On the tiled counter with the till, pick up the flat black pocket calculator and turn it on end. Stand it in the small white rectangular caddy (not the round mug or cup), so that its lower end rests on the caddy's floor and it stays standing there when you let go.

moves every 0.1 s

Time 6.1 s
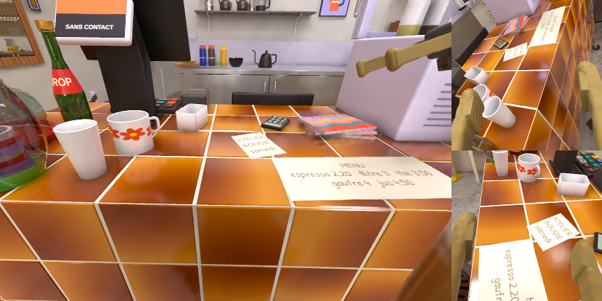C528 R562506342409539516526519595100e580421313 L423493282583530547543518412100e400437190

R501499499 L502499498
R499498505500501500500e487501506
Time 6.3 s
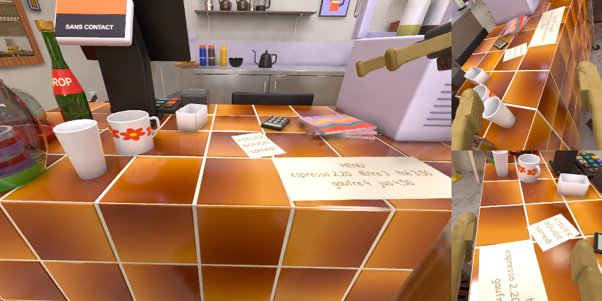C528 R562506342409539517526519595100e580421313 L423492282583530547543518412100e401437190

R494497516499503499500e476502511
R489497525499508498500e469501512
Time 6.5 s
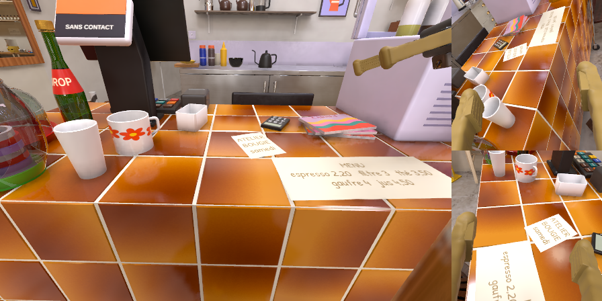C528 R561506345410540518527520594100e578421314 L423492282583530547543518412100e400437190

R486497531498513497500
R486499532497518497500
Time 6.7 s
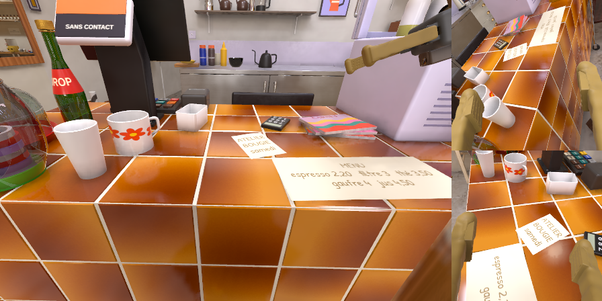C528 R558506350412542524535520592100e573421315 L423492282583530547543518412100e401437190

R487500532496522496500
R488502531496524495500
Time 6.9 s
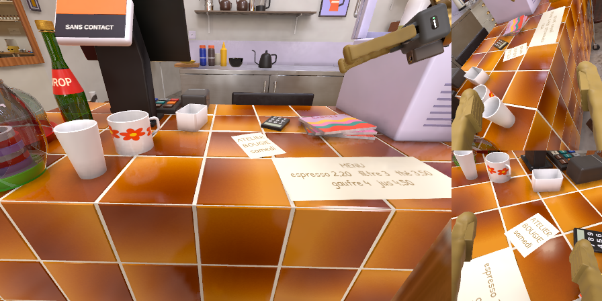C528 R556506356417544534546522586100e570419314 L423492282583530547543518412100e400437190

R488504530495524495500
R488505529495524495500e462494499
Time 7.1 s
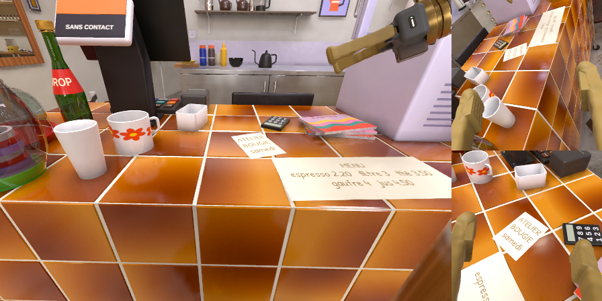C528 R554506360422547541555522580100e566417313 L423492282583530547543518412100e401437190

R489506529496524495500e459496500
R489507529496525495500
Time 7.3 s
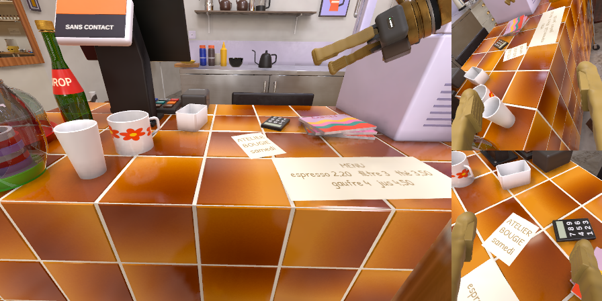C528 R551508366431551552569522569100e561416312 L423492282583530547543518412100e400437190

R489509528496525495500
R489510527495524495500
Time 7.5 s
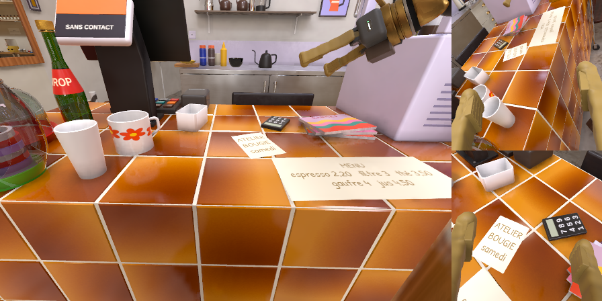C528 R549509371441554560578522558100e555415312 L423492282583530547543518412100e401437190

R490511526495524495500
R490511527496524495500
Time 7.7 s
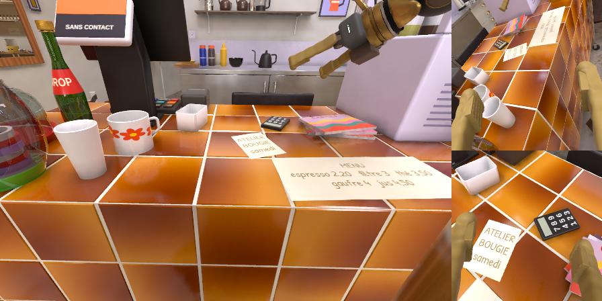C528 R547511376451557566586521546100e550415311 L423492282583530547543518412100e400437190

R491512527496524494500e446512501
R491513526496524495500e444516501
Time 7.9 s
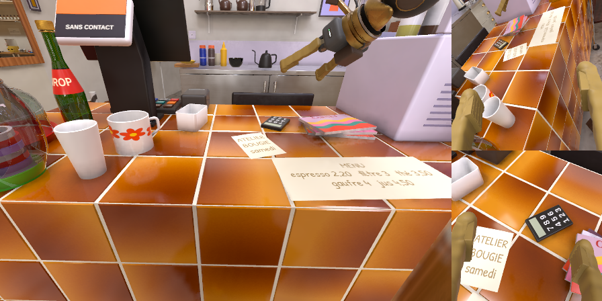C528 R546513380462560570592519534100e543415311 L423492282583530547543518412100e400437190

R491515525496524495500
R491516524496525495500
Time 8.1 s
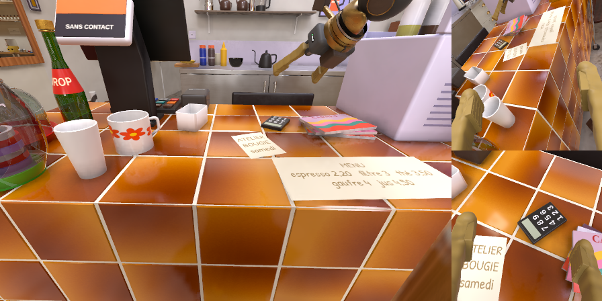C528 R544516385473563573596517520100e535417310 L423492282583530547543518412100e401437190

R492517524496525495500
R493518523495525495500
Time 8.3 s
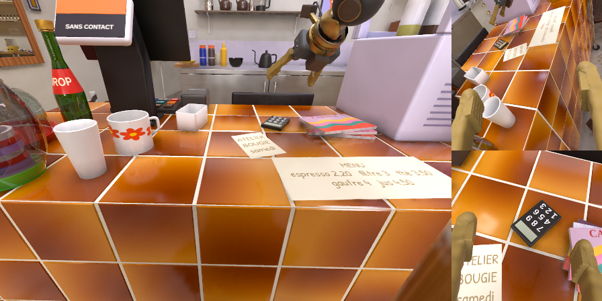C528 R542519389486565574599515506100e527420310 L423492282583530547543518412100e401437190

R493519521495524495500e448536501
R494521520495524495500e447543501
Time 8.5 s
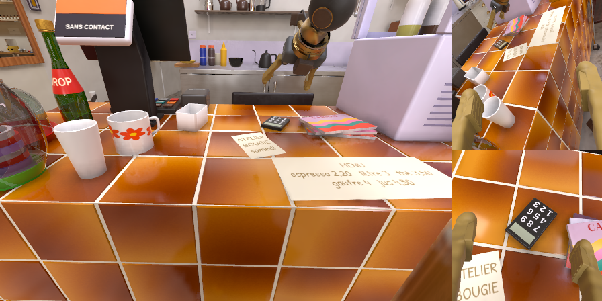C528 R541521392495568574599513495100e521424310 L423492282583530547543518412100e401437190

R494522519496524495500e451547502
R495524518496524495500e462547506
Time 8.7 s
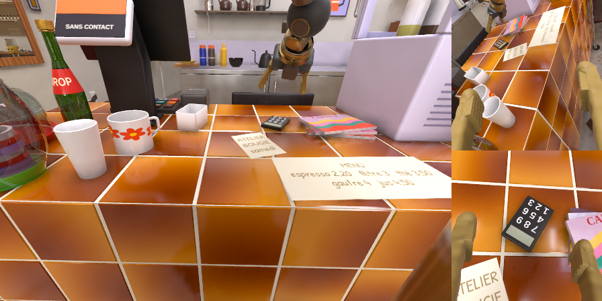C528 R540526396510570571597509478100e512431309 L423492282583530547543518412100e401437190

R497525517496524495500e475543510
R499527516496522495500
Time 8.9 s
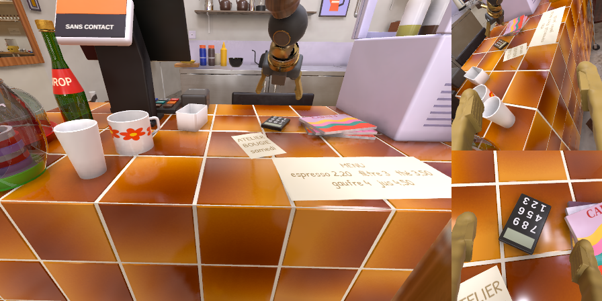C528 R539531399521572567594505465100e507437310 L423492282583530547543518412100e401437190

R500529515497520495500
R502530513498516496500
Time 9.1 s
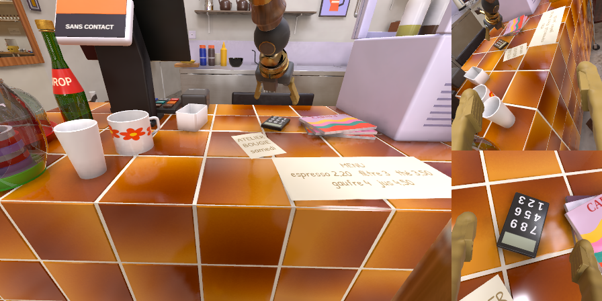C528 R539534401528572564590503457100e506442312 L423492282583530547543518412100e401437190

R503528509499510497500
R504521505499506499500e508526519
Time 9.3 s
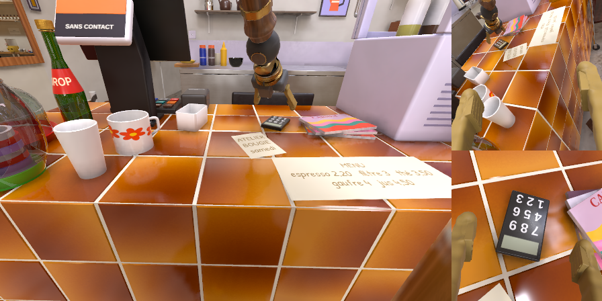C528 R539540404535572560586500449100e506447314 L423492282583530547543518412100e401437190

Re508516514
hold
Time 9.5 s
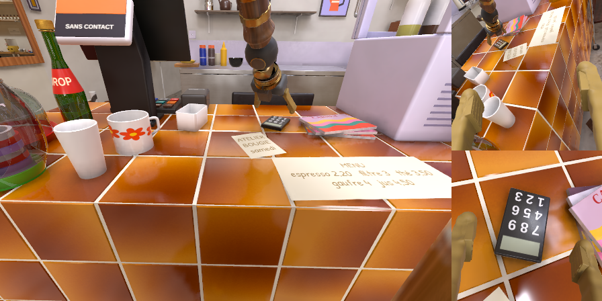C528 R540542404536572559585500448100e506449316 L423492282583530547543518412100e401437190

hold
hold
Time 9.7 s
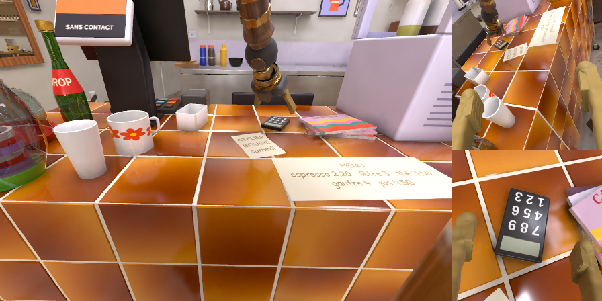C528 R540542404536572559585500448100e506449316 L423492282583530547543518412100e401437190

hold
hold
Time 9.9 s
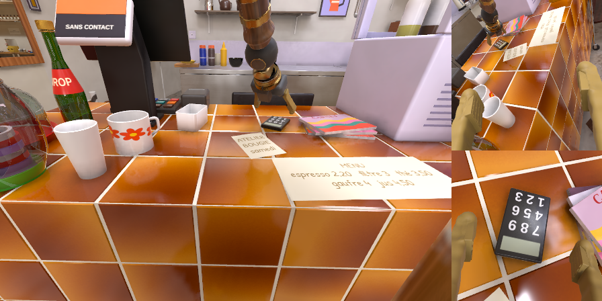C528 R540542404536572559585500448100e506449316 L423492282583530547543518412100e401437190

hold
hold
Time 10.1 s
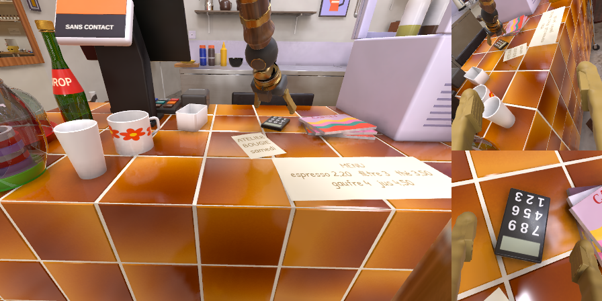C528 R540542404536572559585500448100e506449316 L423492282583530547543518412100e401437190

R502500497
hold
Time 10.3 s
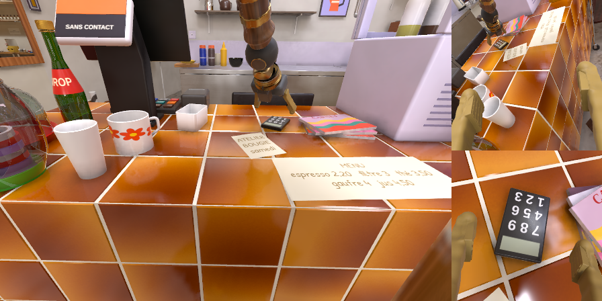C528 R540542404536572559585500448100e506449316 L423492282583530547543518412100e401437190

hold
hold
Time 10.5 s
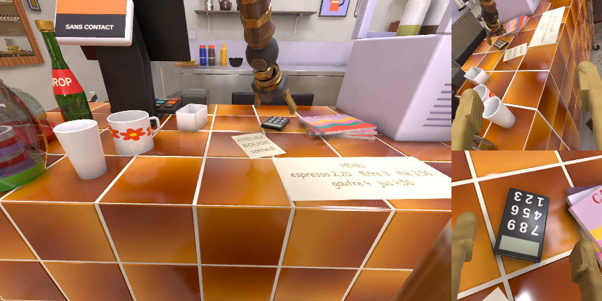C528 R540542404536572559585500448100e506449316 L423492282583530547543518412100e401437190

R501501498500499500486
R502507500
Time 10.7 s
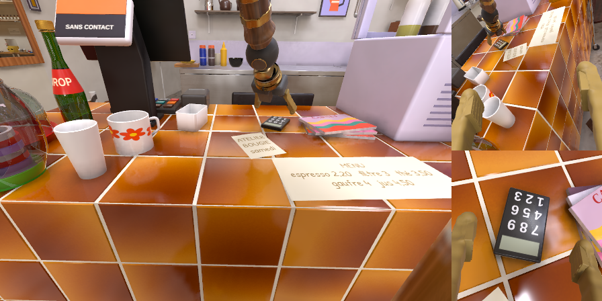C528 R540542404536572559586500448096e506449316 L423492282583530547543518412100e401437190

R504515502
R505523503500500499500
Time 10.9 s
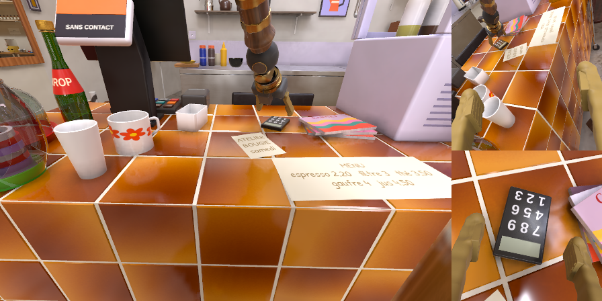C528 R540545405536572559586500449086e506451317 L423492282583530547543518412100e401437190

R505528504
R504527503
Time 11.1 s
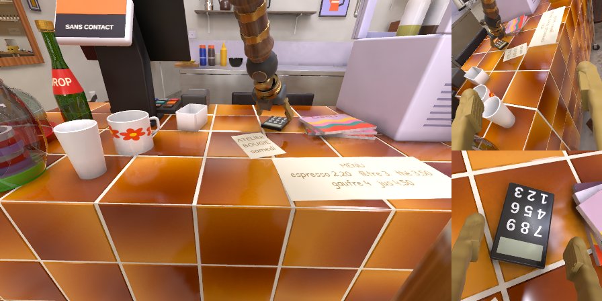C528 R541550406536572559586499448086e506455318 L423492282583530547543518412100e401437190

R503523502
R503517500
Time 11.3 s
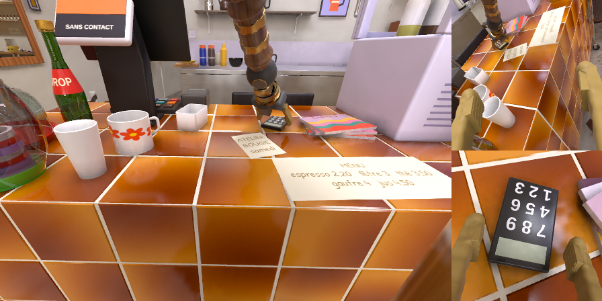C528 R542553406536572559585499448086e506459319 L423492282583530547543518412100e401437190

R502511500
hold
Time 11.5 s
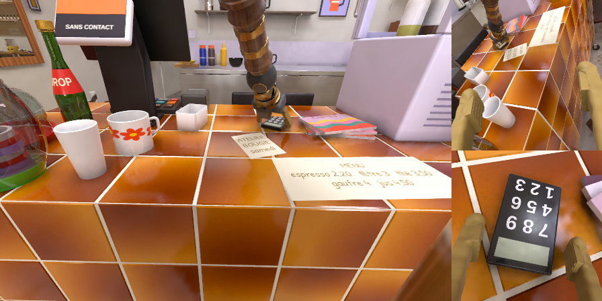C528 R542555407536572559585499448086e506462320 L423492282583530547543518412100e401437190

R501503498
hold
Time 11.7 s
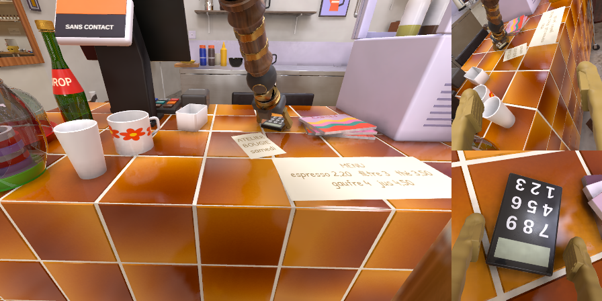C528 R542555407536572559585500448086e506462320 L423492282583530547543518412100e401437190

hold
hold
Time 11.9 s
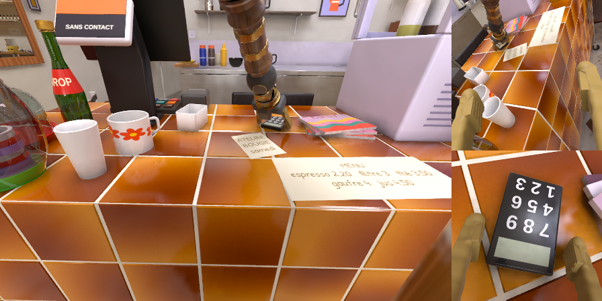C528 R542556407536572559586500448086e506462320 L423492282583530547543518412100e401437190

R501500498500500500460
R501500498500500500460
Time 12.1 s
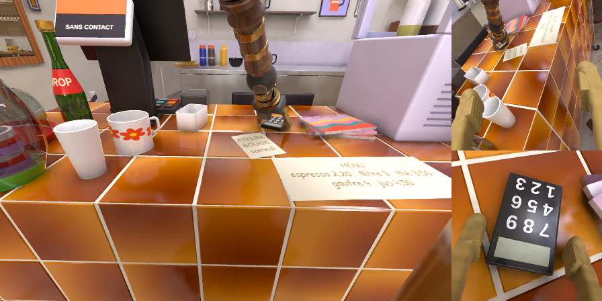C528 R542556407536572559585500448078e506462320 L423492282583530547543518412100e401437190

R501500498500500500460
R501500498500500500460
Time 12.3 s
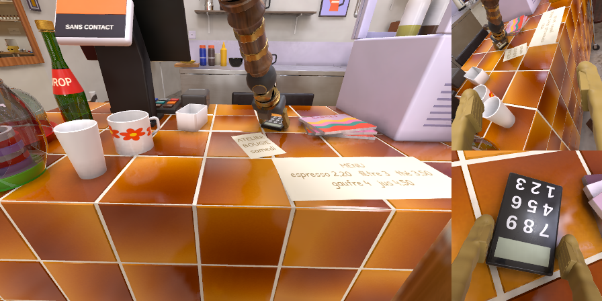C528 R542556407536572559585499448069e506462320 L423492282583530547543518412100e401437190

R501498498500500500490
R500490498500499500490
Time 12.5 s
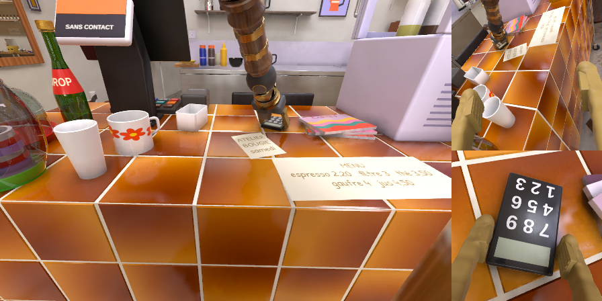C528 R542555407536572559585499448069e506462320 L423492282583530547543518412100e401437190

R498480498500500501490
R493469497499502504500e521469507
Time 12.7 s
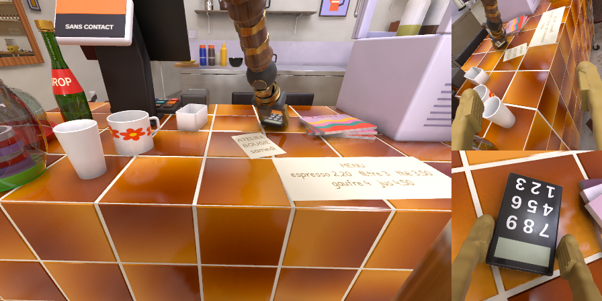C528 R541552407536572559586500448069e506460320 L423492282583530547543518412100e401437190

R489463496497505508500
R485463497495508512500
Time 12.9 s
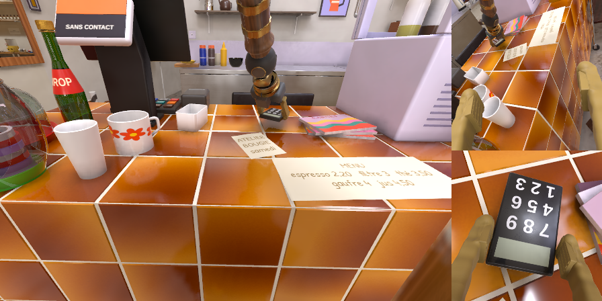C528 R540548407535574558584502446069e510452320 L423492282583530547543518412100e401437190

R483468497493510516500
R481474497492511519500e562472519
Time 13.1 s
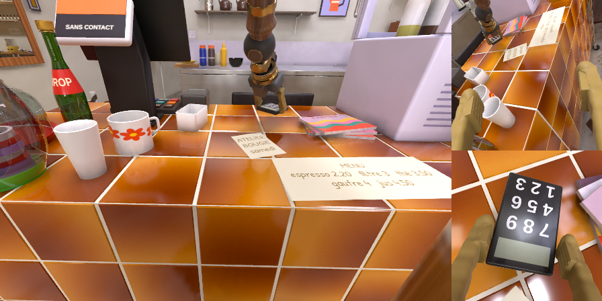C528 R536541406531580552580508440069e518443322 L423493282583530547543518412100e401437190

R480477497492512521500e561484519
R479479497492513521500e556494517
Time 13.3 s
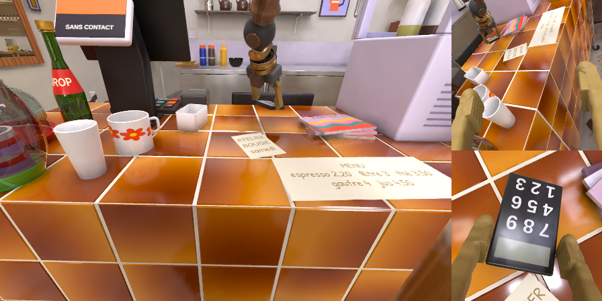C528 R533538406525585546574514434069e528437324 L423493282583530547543518412100e400437190

R478480497492513521500e550504517
R478481497492513521500e543511517
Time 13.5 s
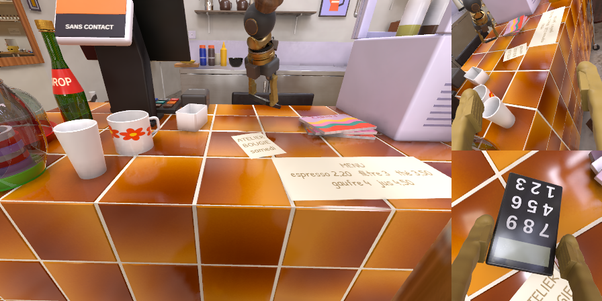C528 R529534406518590540567519428069e538435325 L423492282583530547543518412100e401437190

R478482497492513521500e538516516
R477483497492513521500e531521516
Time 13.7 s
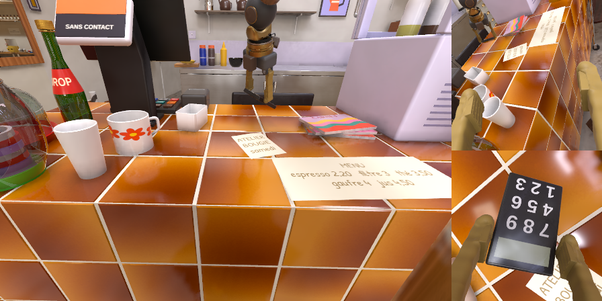C528 R525532406510593535558523422069e546434327 L423492282583530547543518412100e401437190

R476484497492512521500e526525516
R475484497492512520500e521528515
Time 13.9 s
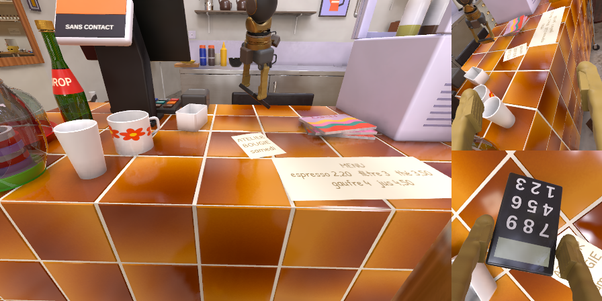C528 R521529405501595530550525417069e552436328 L423492282583530547543518412100e400437190

R476485497492513520500e515529514
R476485497492513520500e510530514
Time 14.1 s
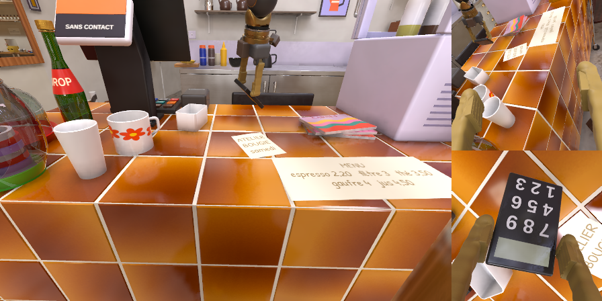C528 R516527405492596525541526413069e557438329 L423492282583530547543518412100e401437190

R475486497492513521500e506531514
R474487497492513521500e502531513
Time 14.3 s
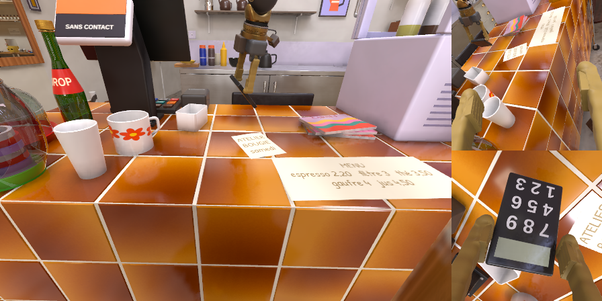C528 R512525405482596522531526409069e561441331 L423492282583530547543518412100e401437190

R474488497492513521500e500532513
R474488497492513520500e496531512
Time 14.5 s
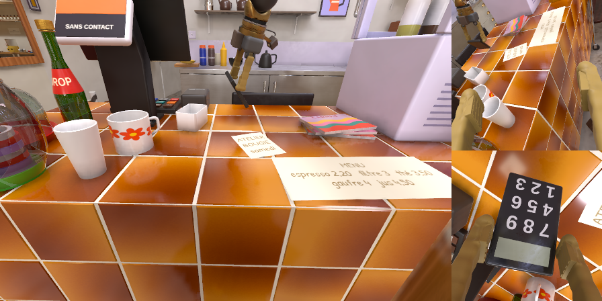C528 R507524405473594519521525405069e564444332 L423492282583530547543518412100e401437190

R474488497492513520500e495530511
R474489497492513520500e492530511
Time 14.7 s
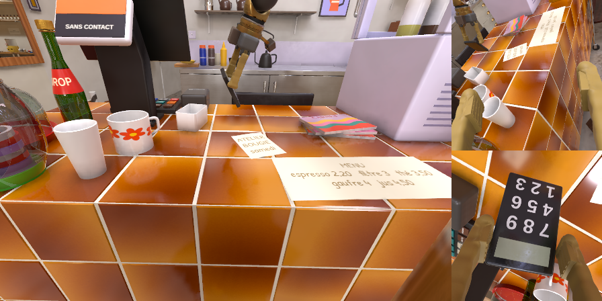C528 R502522405464592517511522403069e567448333 L423492282583530547543518412100e401437190

R474490497492513521500e492530510
R474491497492513521500e492531510
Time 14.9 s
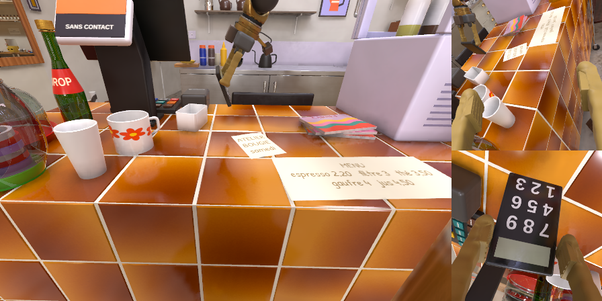C528 R498521405454588515502518402069e568451334 L423492282583530547543518412100e401437190

R473491497492513521500e490530509
R472492497492513521500e488530509
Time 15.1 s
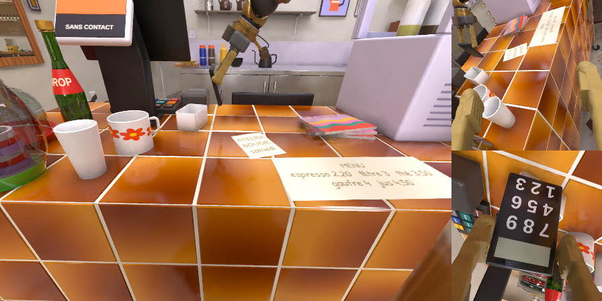C528 R493520405445582515493513401069e570455335 L423492282583530547543518412100e401437190

R471493498493513520500e484528509
R467495498493512518500e478527508
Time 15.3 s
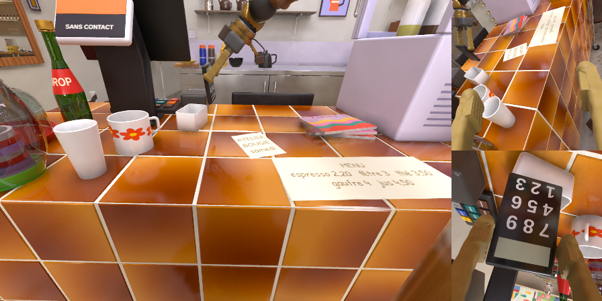C528 R488519405437576516484507402069e571459335 L423492282583530547543518412100e401437190

R464497498494510515500e470527509
R466501497496506510500e464525509
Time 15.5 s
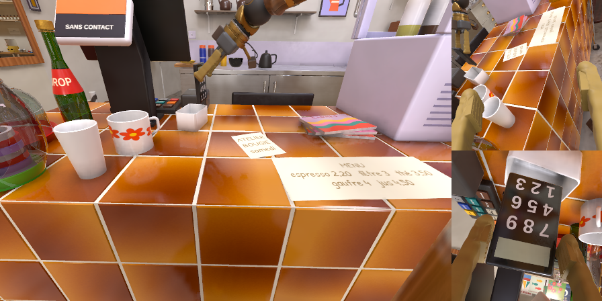C528 R481519405432571517478502402069e570462336 L423492282583530547543518412100e400437190

R471504497e462522507
R482504497500501502500e465516506
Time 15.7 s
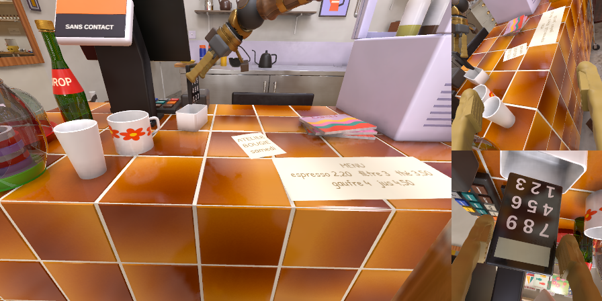C528 R476520405430570517477501403069e567465337 L423492282583530547543518412100e401437190

hold
hold
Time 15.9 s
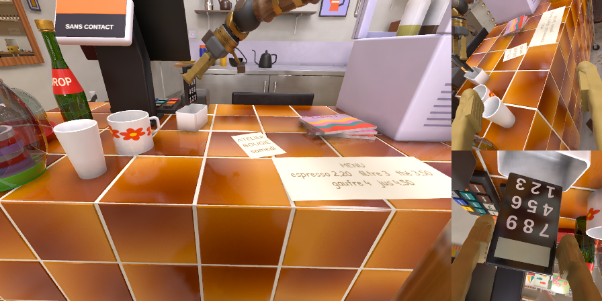C528 R475520405430569517477500403069e566466337 L423492282583530547543518412100e401437190

hold
hold
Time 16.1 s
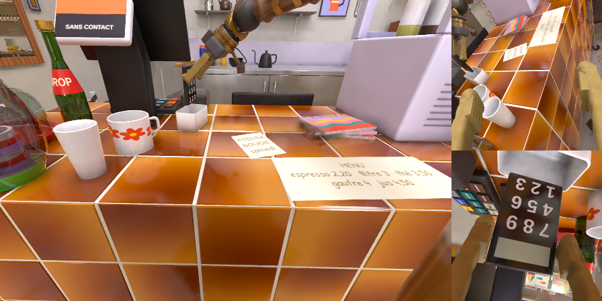C528 R475520405430569517477501403069e566466337 L423492282583530547543518412100e401437190

hold
hold
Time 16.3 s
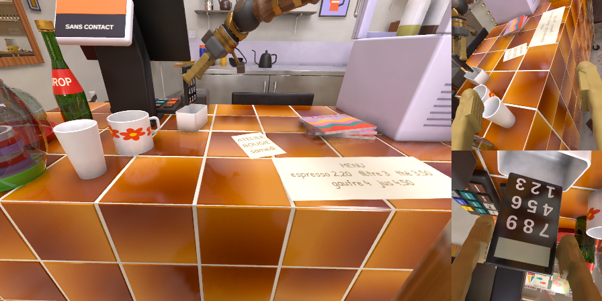C528 R475520405430569517477501403069e566466337 L423492282583530547543518412100e401437190

hold
R502497498
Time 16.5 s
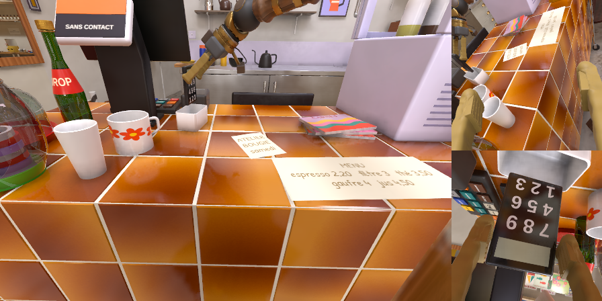C528 R475520405430569517477501403069e566466337 L423492282583530547543518412100e401437190

hold
hold
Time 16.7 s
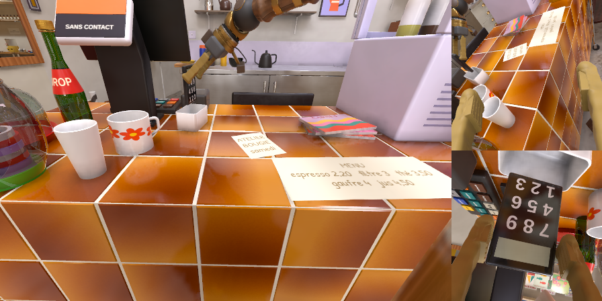C528 R475520405430570517477501403069e565466337 L423492282583530547543518412100e401437190

hold
R503507497
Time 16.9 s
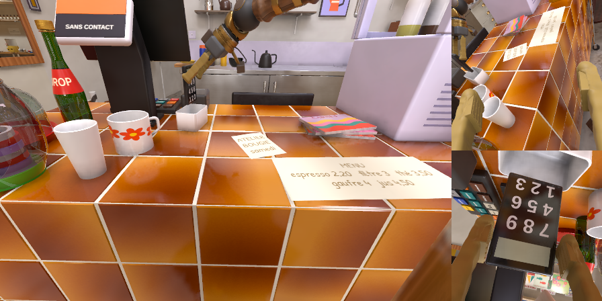C528 R475520405430569517477501403069e565466337 L423492282583530547543518412100e401437190

R503516498
R503527498500501500500
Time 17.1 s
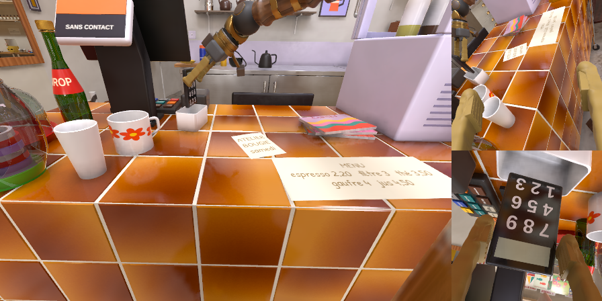C528 R475524406430570517477501403069e565467338 L423492282583530547543518412100e401437190

R502532498e476530504
R502533497
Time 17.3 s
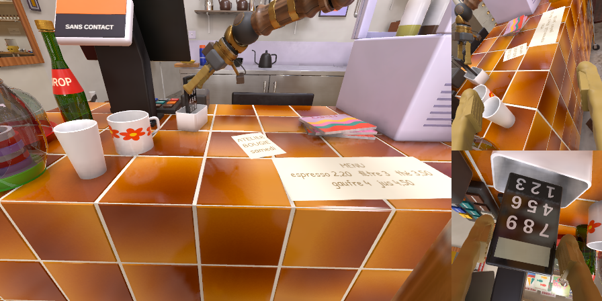C528 R475529406430569517477500403069e564470338 L423492282583530547543518412100e401437190

R503530497
R503525497
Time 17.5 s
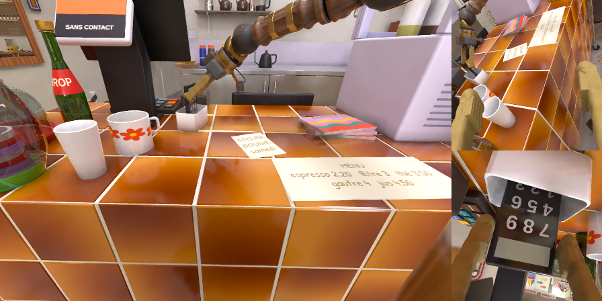C528 R475535406430570517476500403069e564474338 L423493282583530547543518412100e401437190

R502519497
R502512497
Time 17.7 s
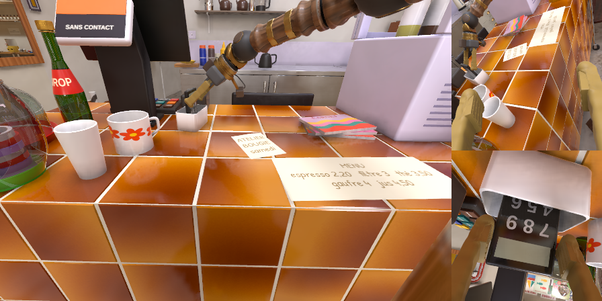C528 R475538406430569517476500403069e563476338 L423493282583530547543518412100e400437190

R502506497
hold
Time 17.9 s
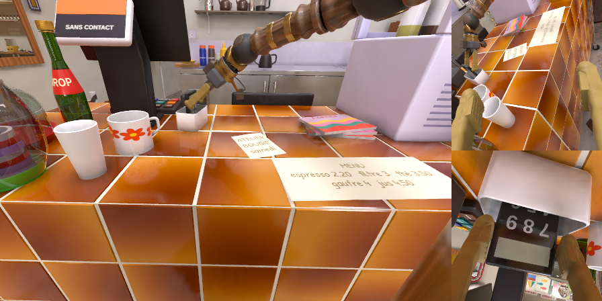C528 R475539406430569517476500403069e563477338 L423493282583530547543518412100e401437190

hold
hold
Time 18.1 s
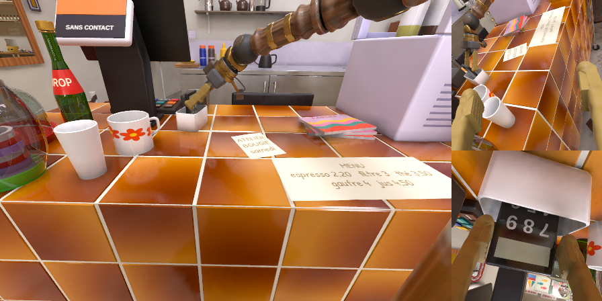C528 R475539406430569517476500403069e563477338 L423493282583530547543518412100e400437190

R502500497501500499531
hold
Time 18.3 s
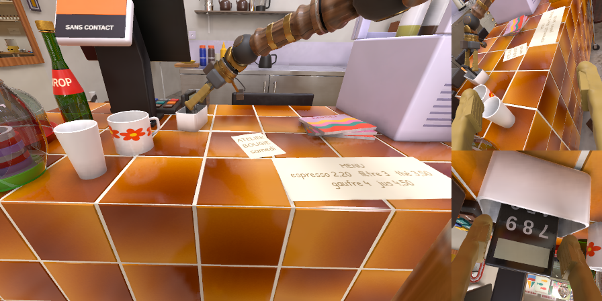C528 R475540406430569517476500403079e563477338 L423493282583530547543518412100e400437190

hold
hold
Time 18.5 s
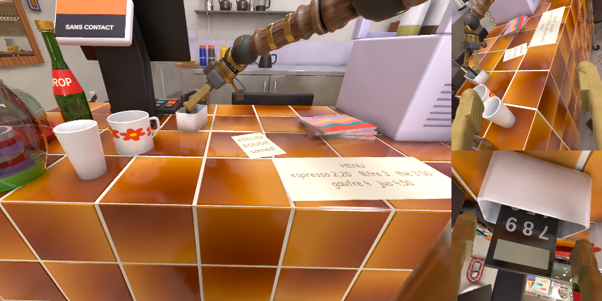C528 R475540406430569518476501403100e563477338 L423493282583530547543518412100e401437190

R503496497500500500500
R506493496
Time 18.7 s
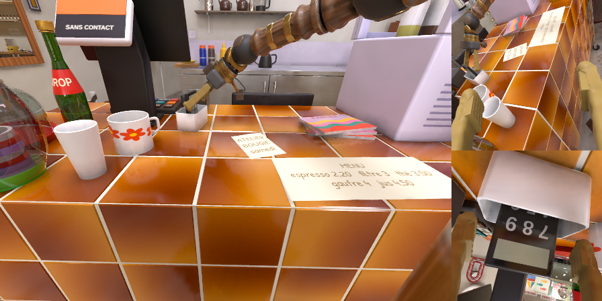C528 R475540406430569518476501403100e563477338 L423493282583530547543518412100e400437190

R512487495
R519478493
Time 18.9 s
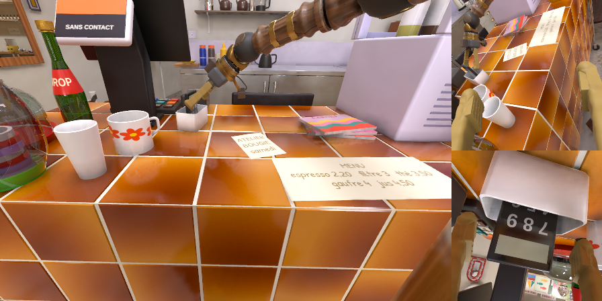C528 R477538405430569518476501403100e565476338 L423493282583530547543518412100e401437190

R524470491
R527461491
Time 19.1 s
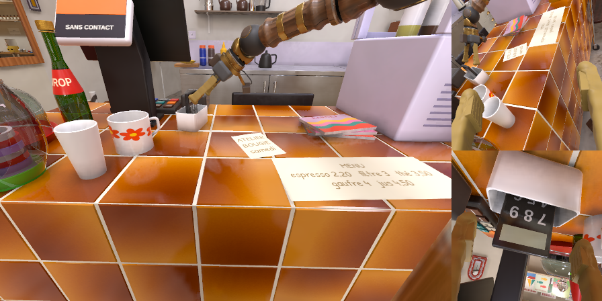C528 R480533404430569518476501403100e569474337 L423493282583530547543518412100e400437190

R529457490
R529454491
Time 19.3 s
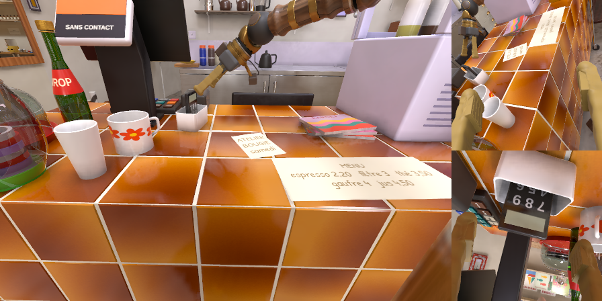C528 R485526403430569518476501403100e575470336 L423493282583530547543518412100e400437190

R527455491
R522460492
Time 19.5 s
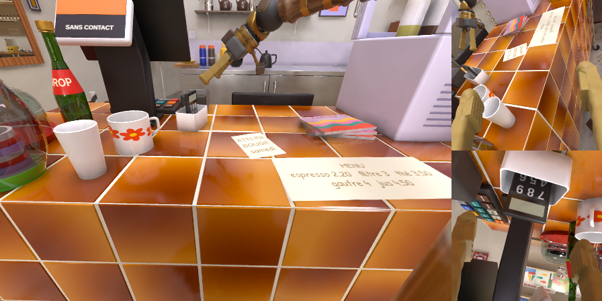C528 R489519402430569518476501403100e580467334 L423493282583530547543518412100e400437190

R518469493
R512480495
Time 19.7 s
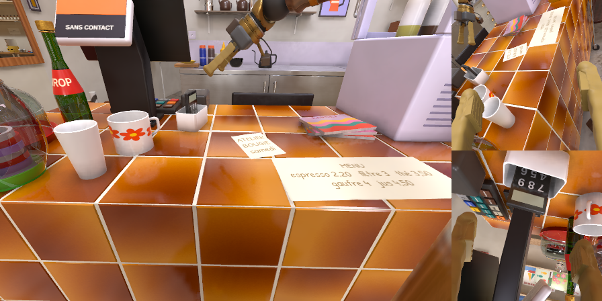C528 R491514402430569518476501403100e583466333 L423493282583530547543518412100e400437190

hold
R503495497
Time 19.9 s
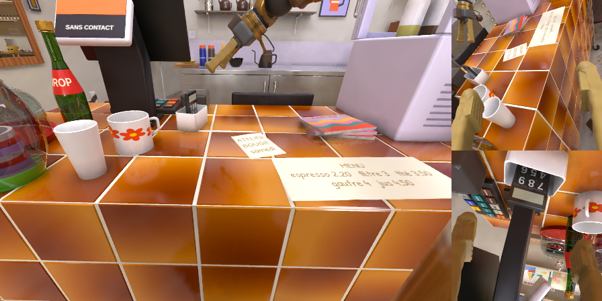C528 R492513401430569518476501403100e584465333 L423493282583530547543518412100e400437190

hold
hold
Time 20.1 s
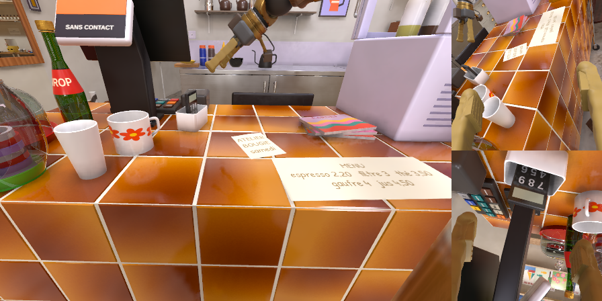C528 R492512401430569518476501403100e584465333 L423493282583530547543518412100e401437190

hold
hold
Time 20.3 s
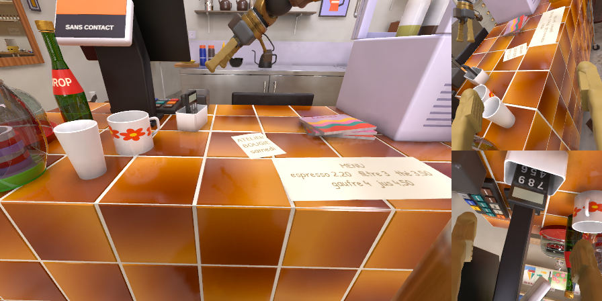C528 R492512401430569518476501403100e584465333 L423493282583530547543518412100e400437190

hold
hold
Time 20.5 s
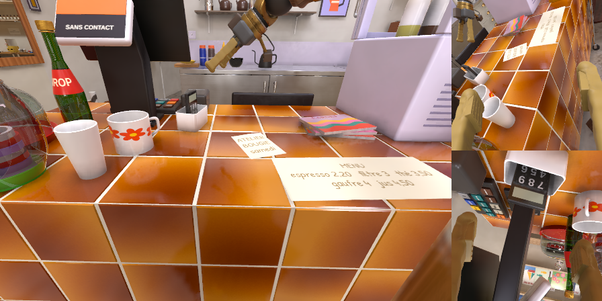C528 R492512401430569518476501403100e584465333 L423493282583530547543518412100e400437190

hold
hold
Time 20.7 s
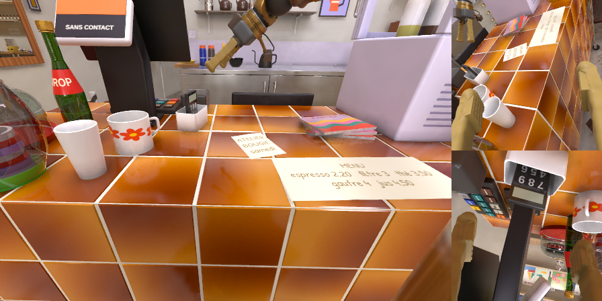C528 R492512401430569518476501403100e584465333 L423493282583530547543518412100e400437190

hold
hold
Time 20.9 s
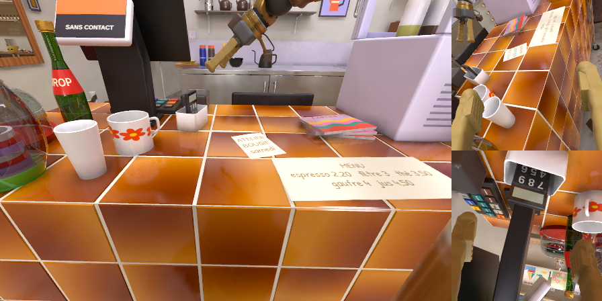C528 R492512401430569518476501403100e584465333 L423493282583530547543518412100e400437190

hold
hold
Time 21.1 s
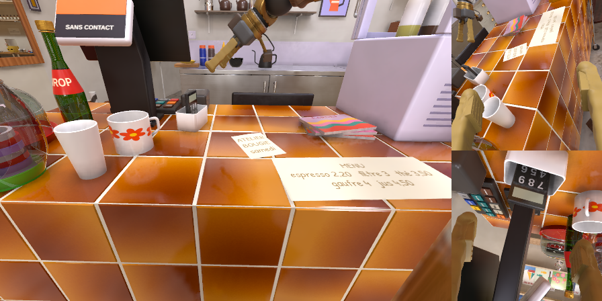C528 R492512401430569517476501403100e584465333 L423493282583530547543518412100e400437190

hold
hold
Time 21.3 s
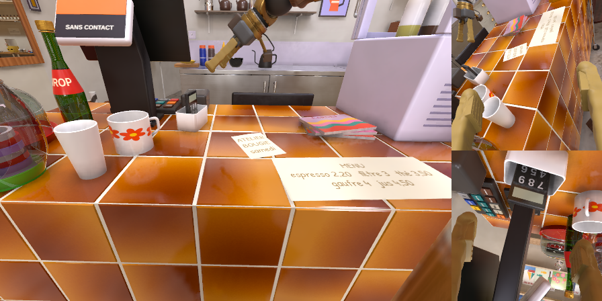C528 R492512401430569517476501403100e584465333 L423493282583530547543518412100e400437190

done
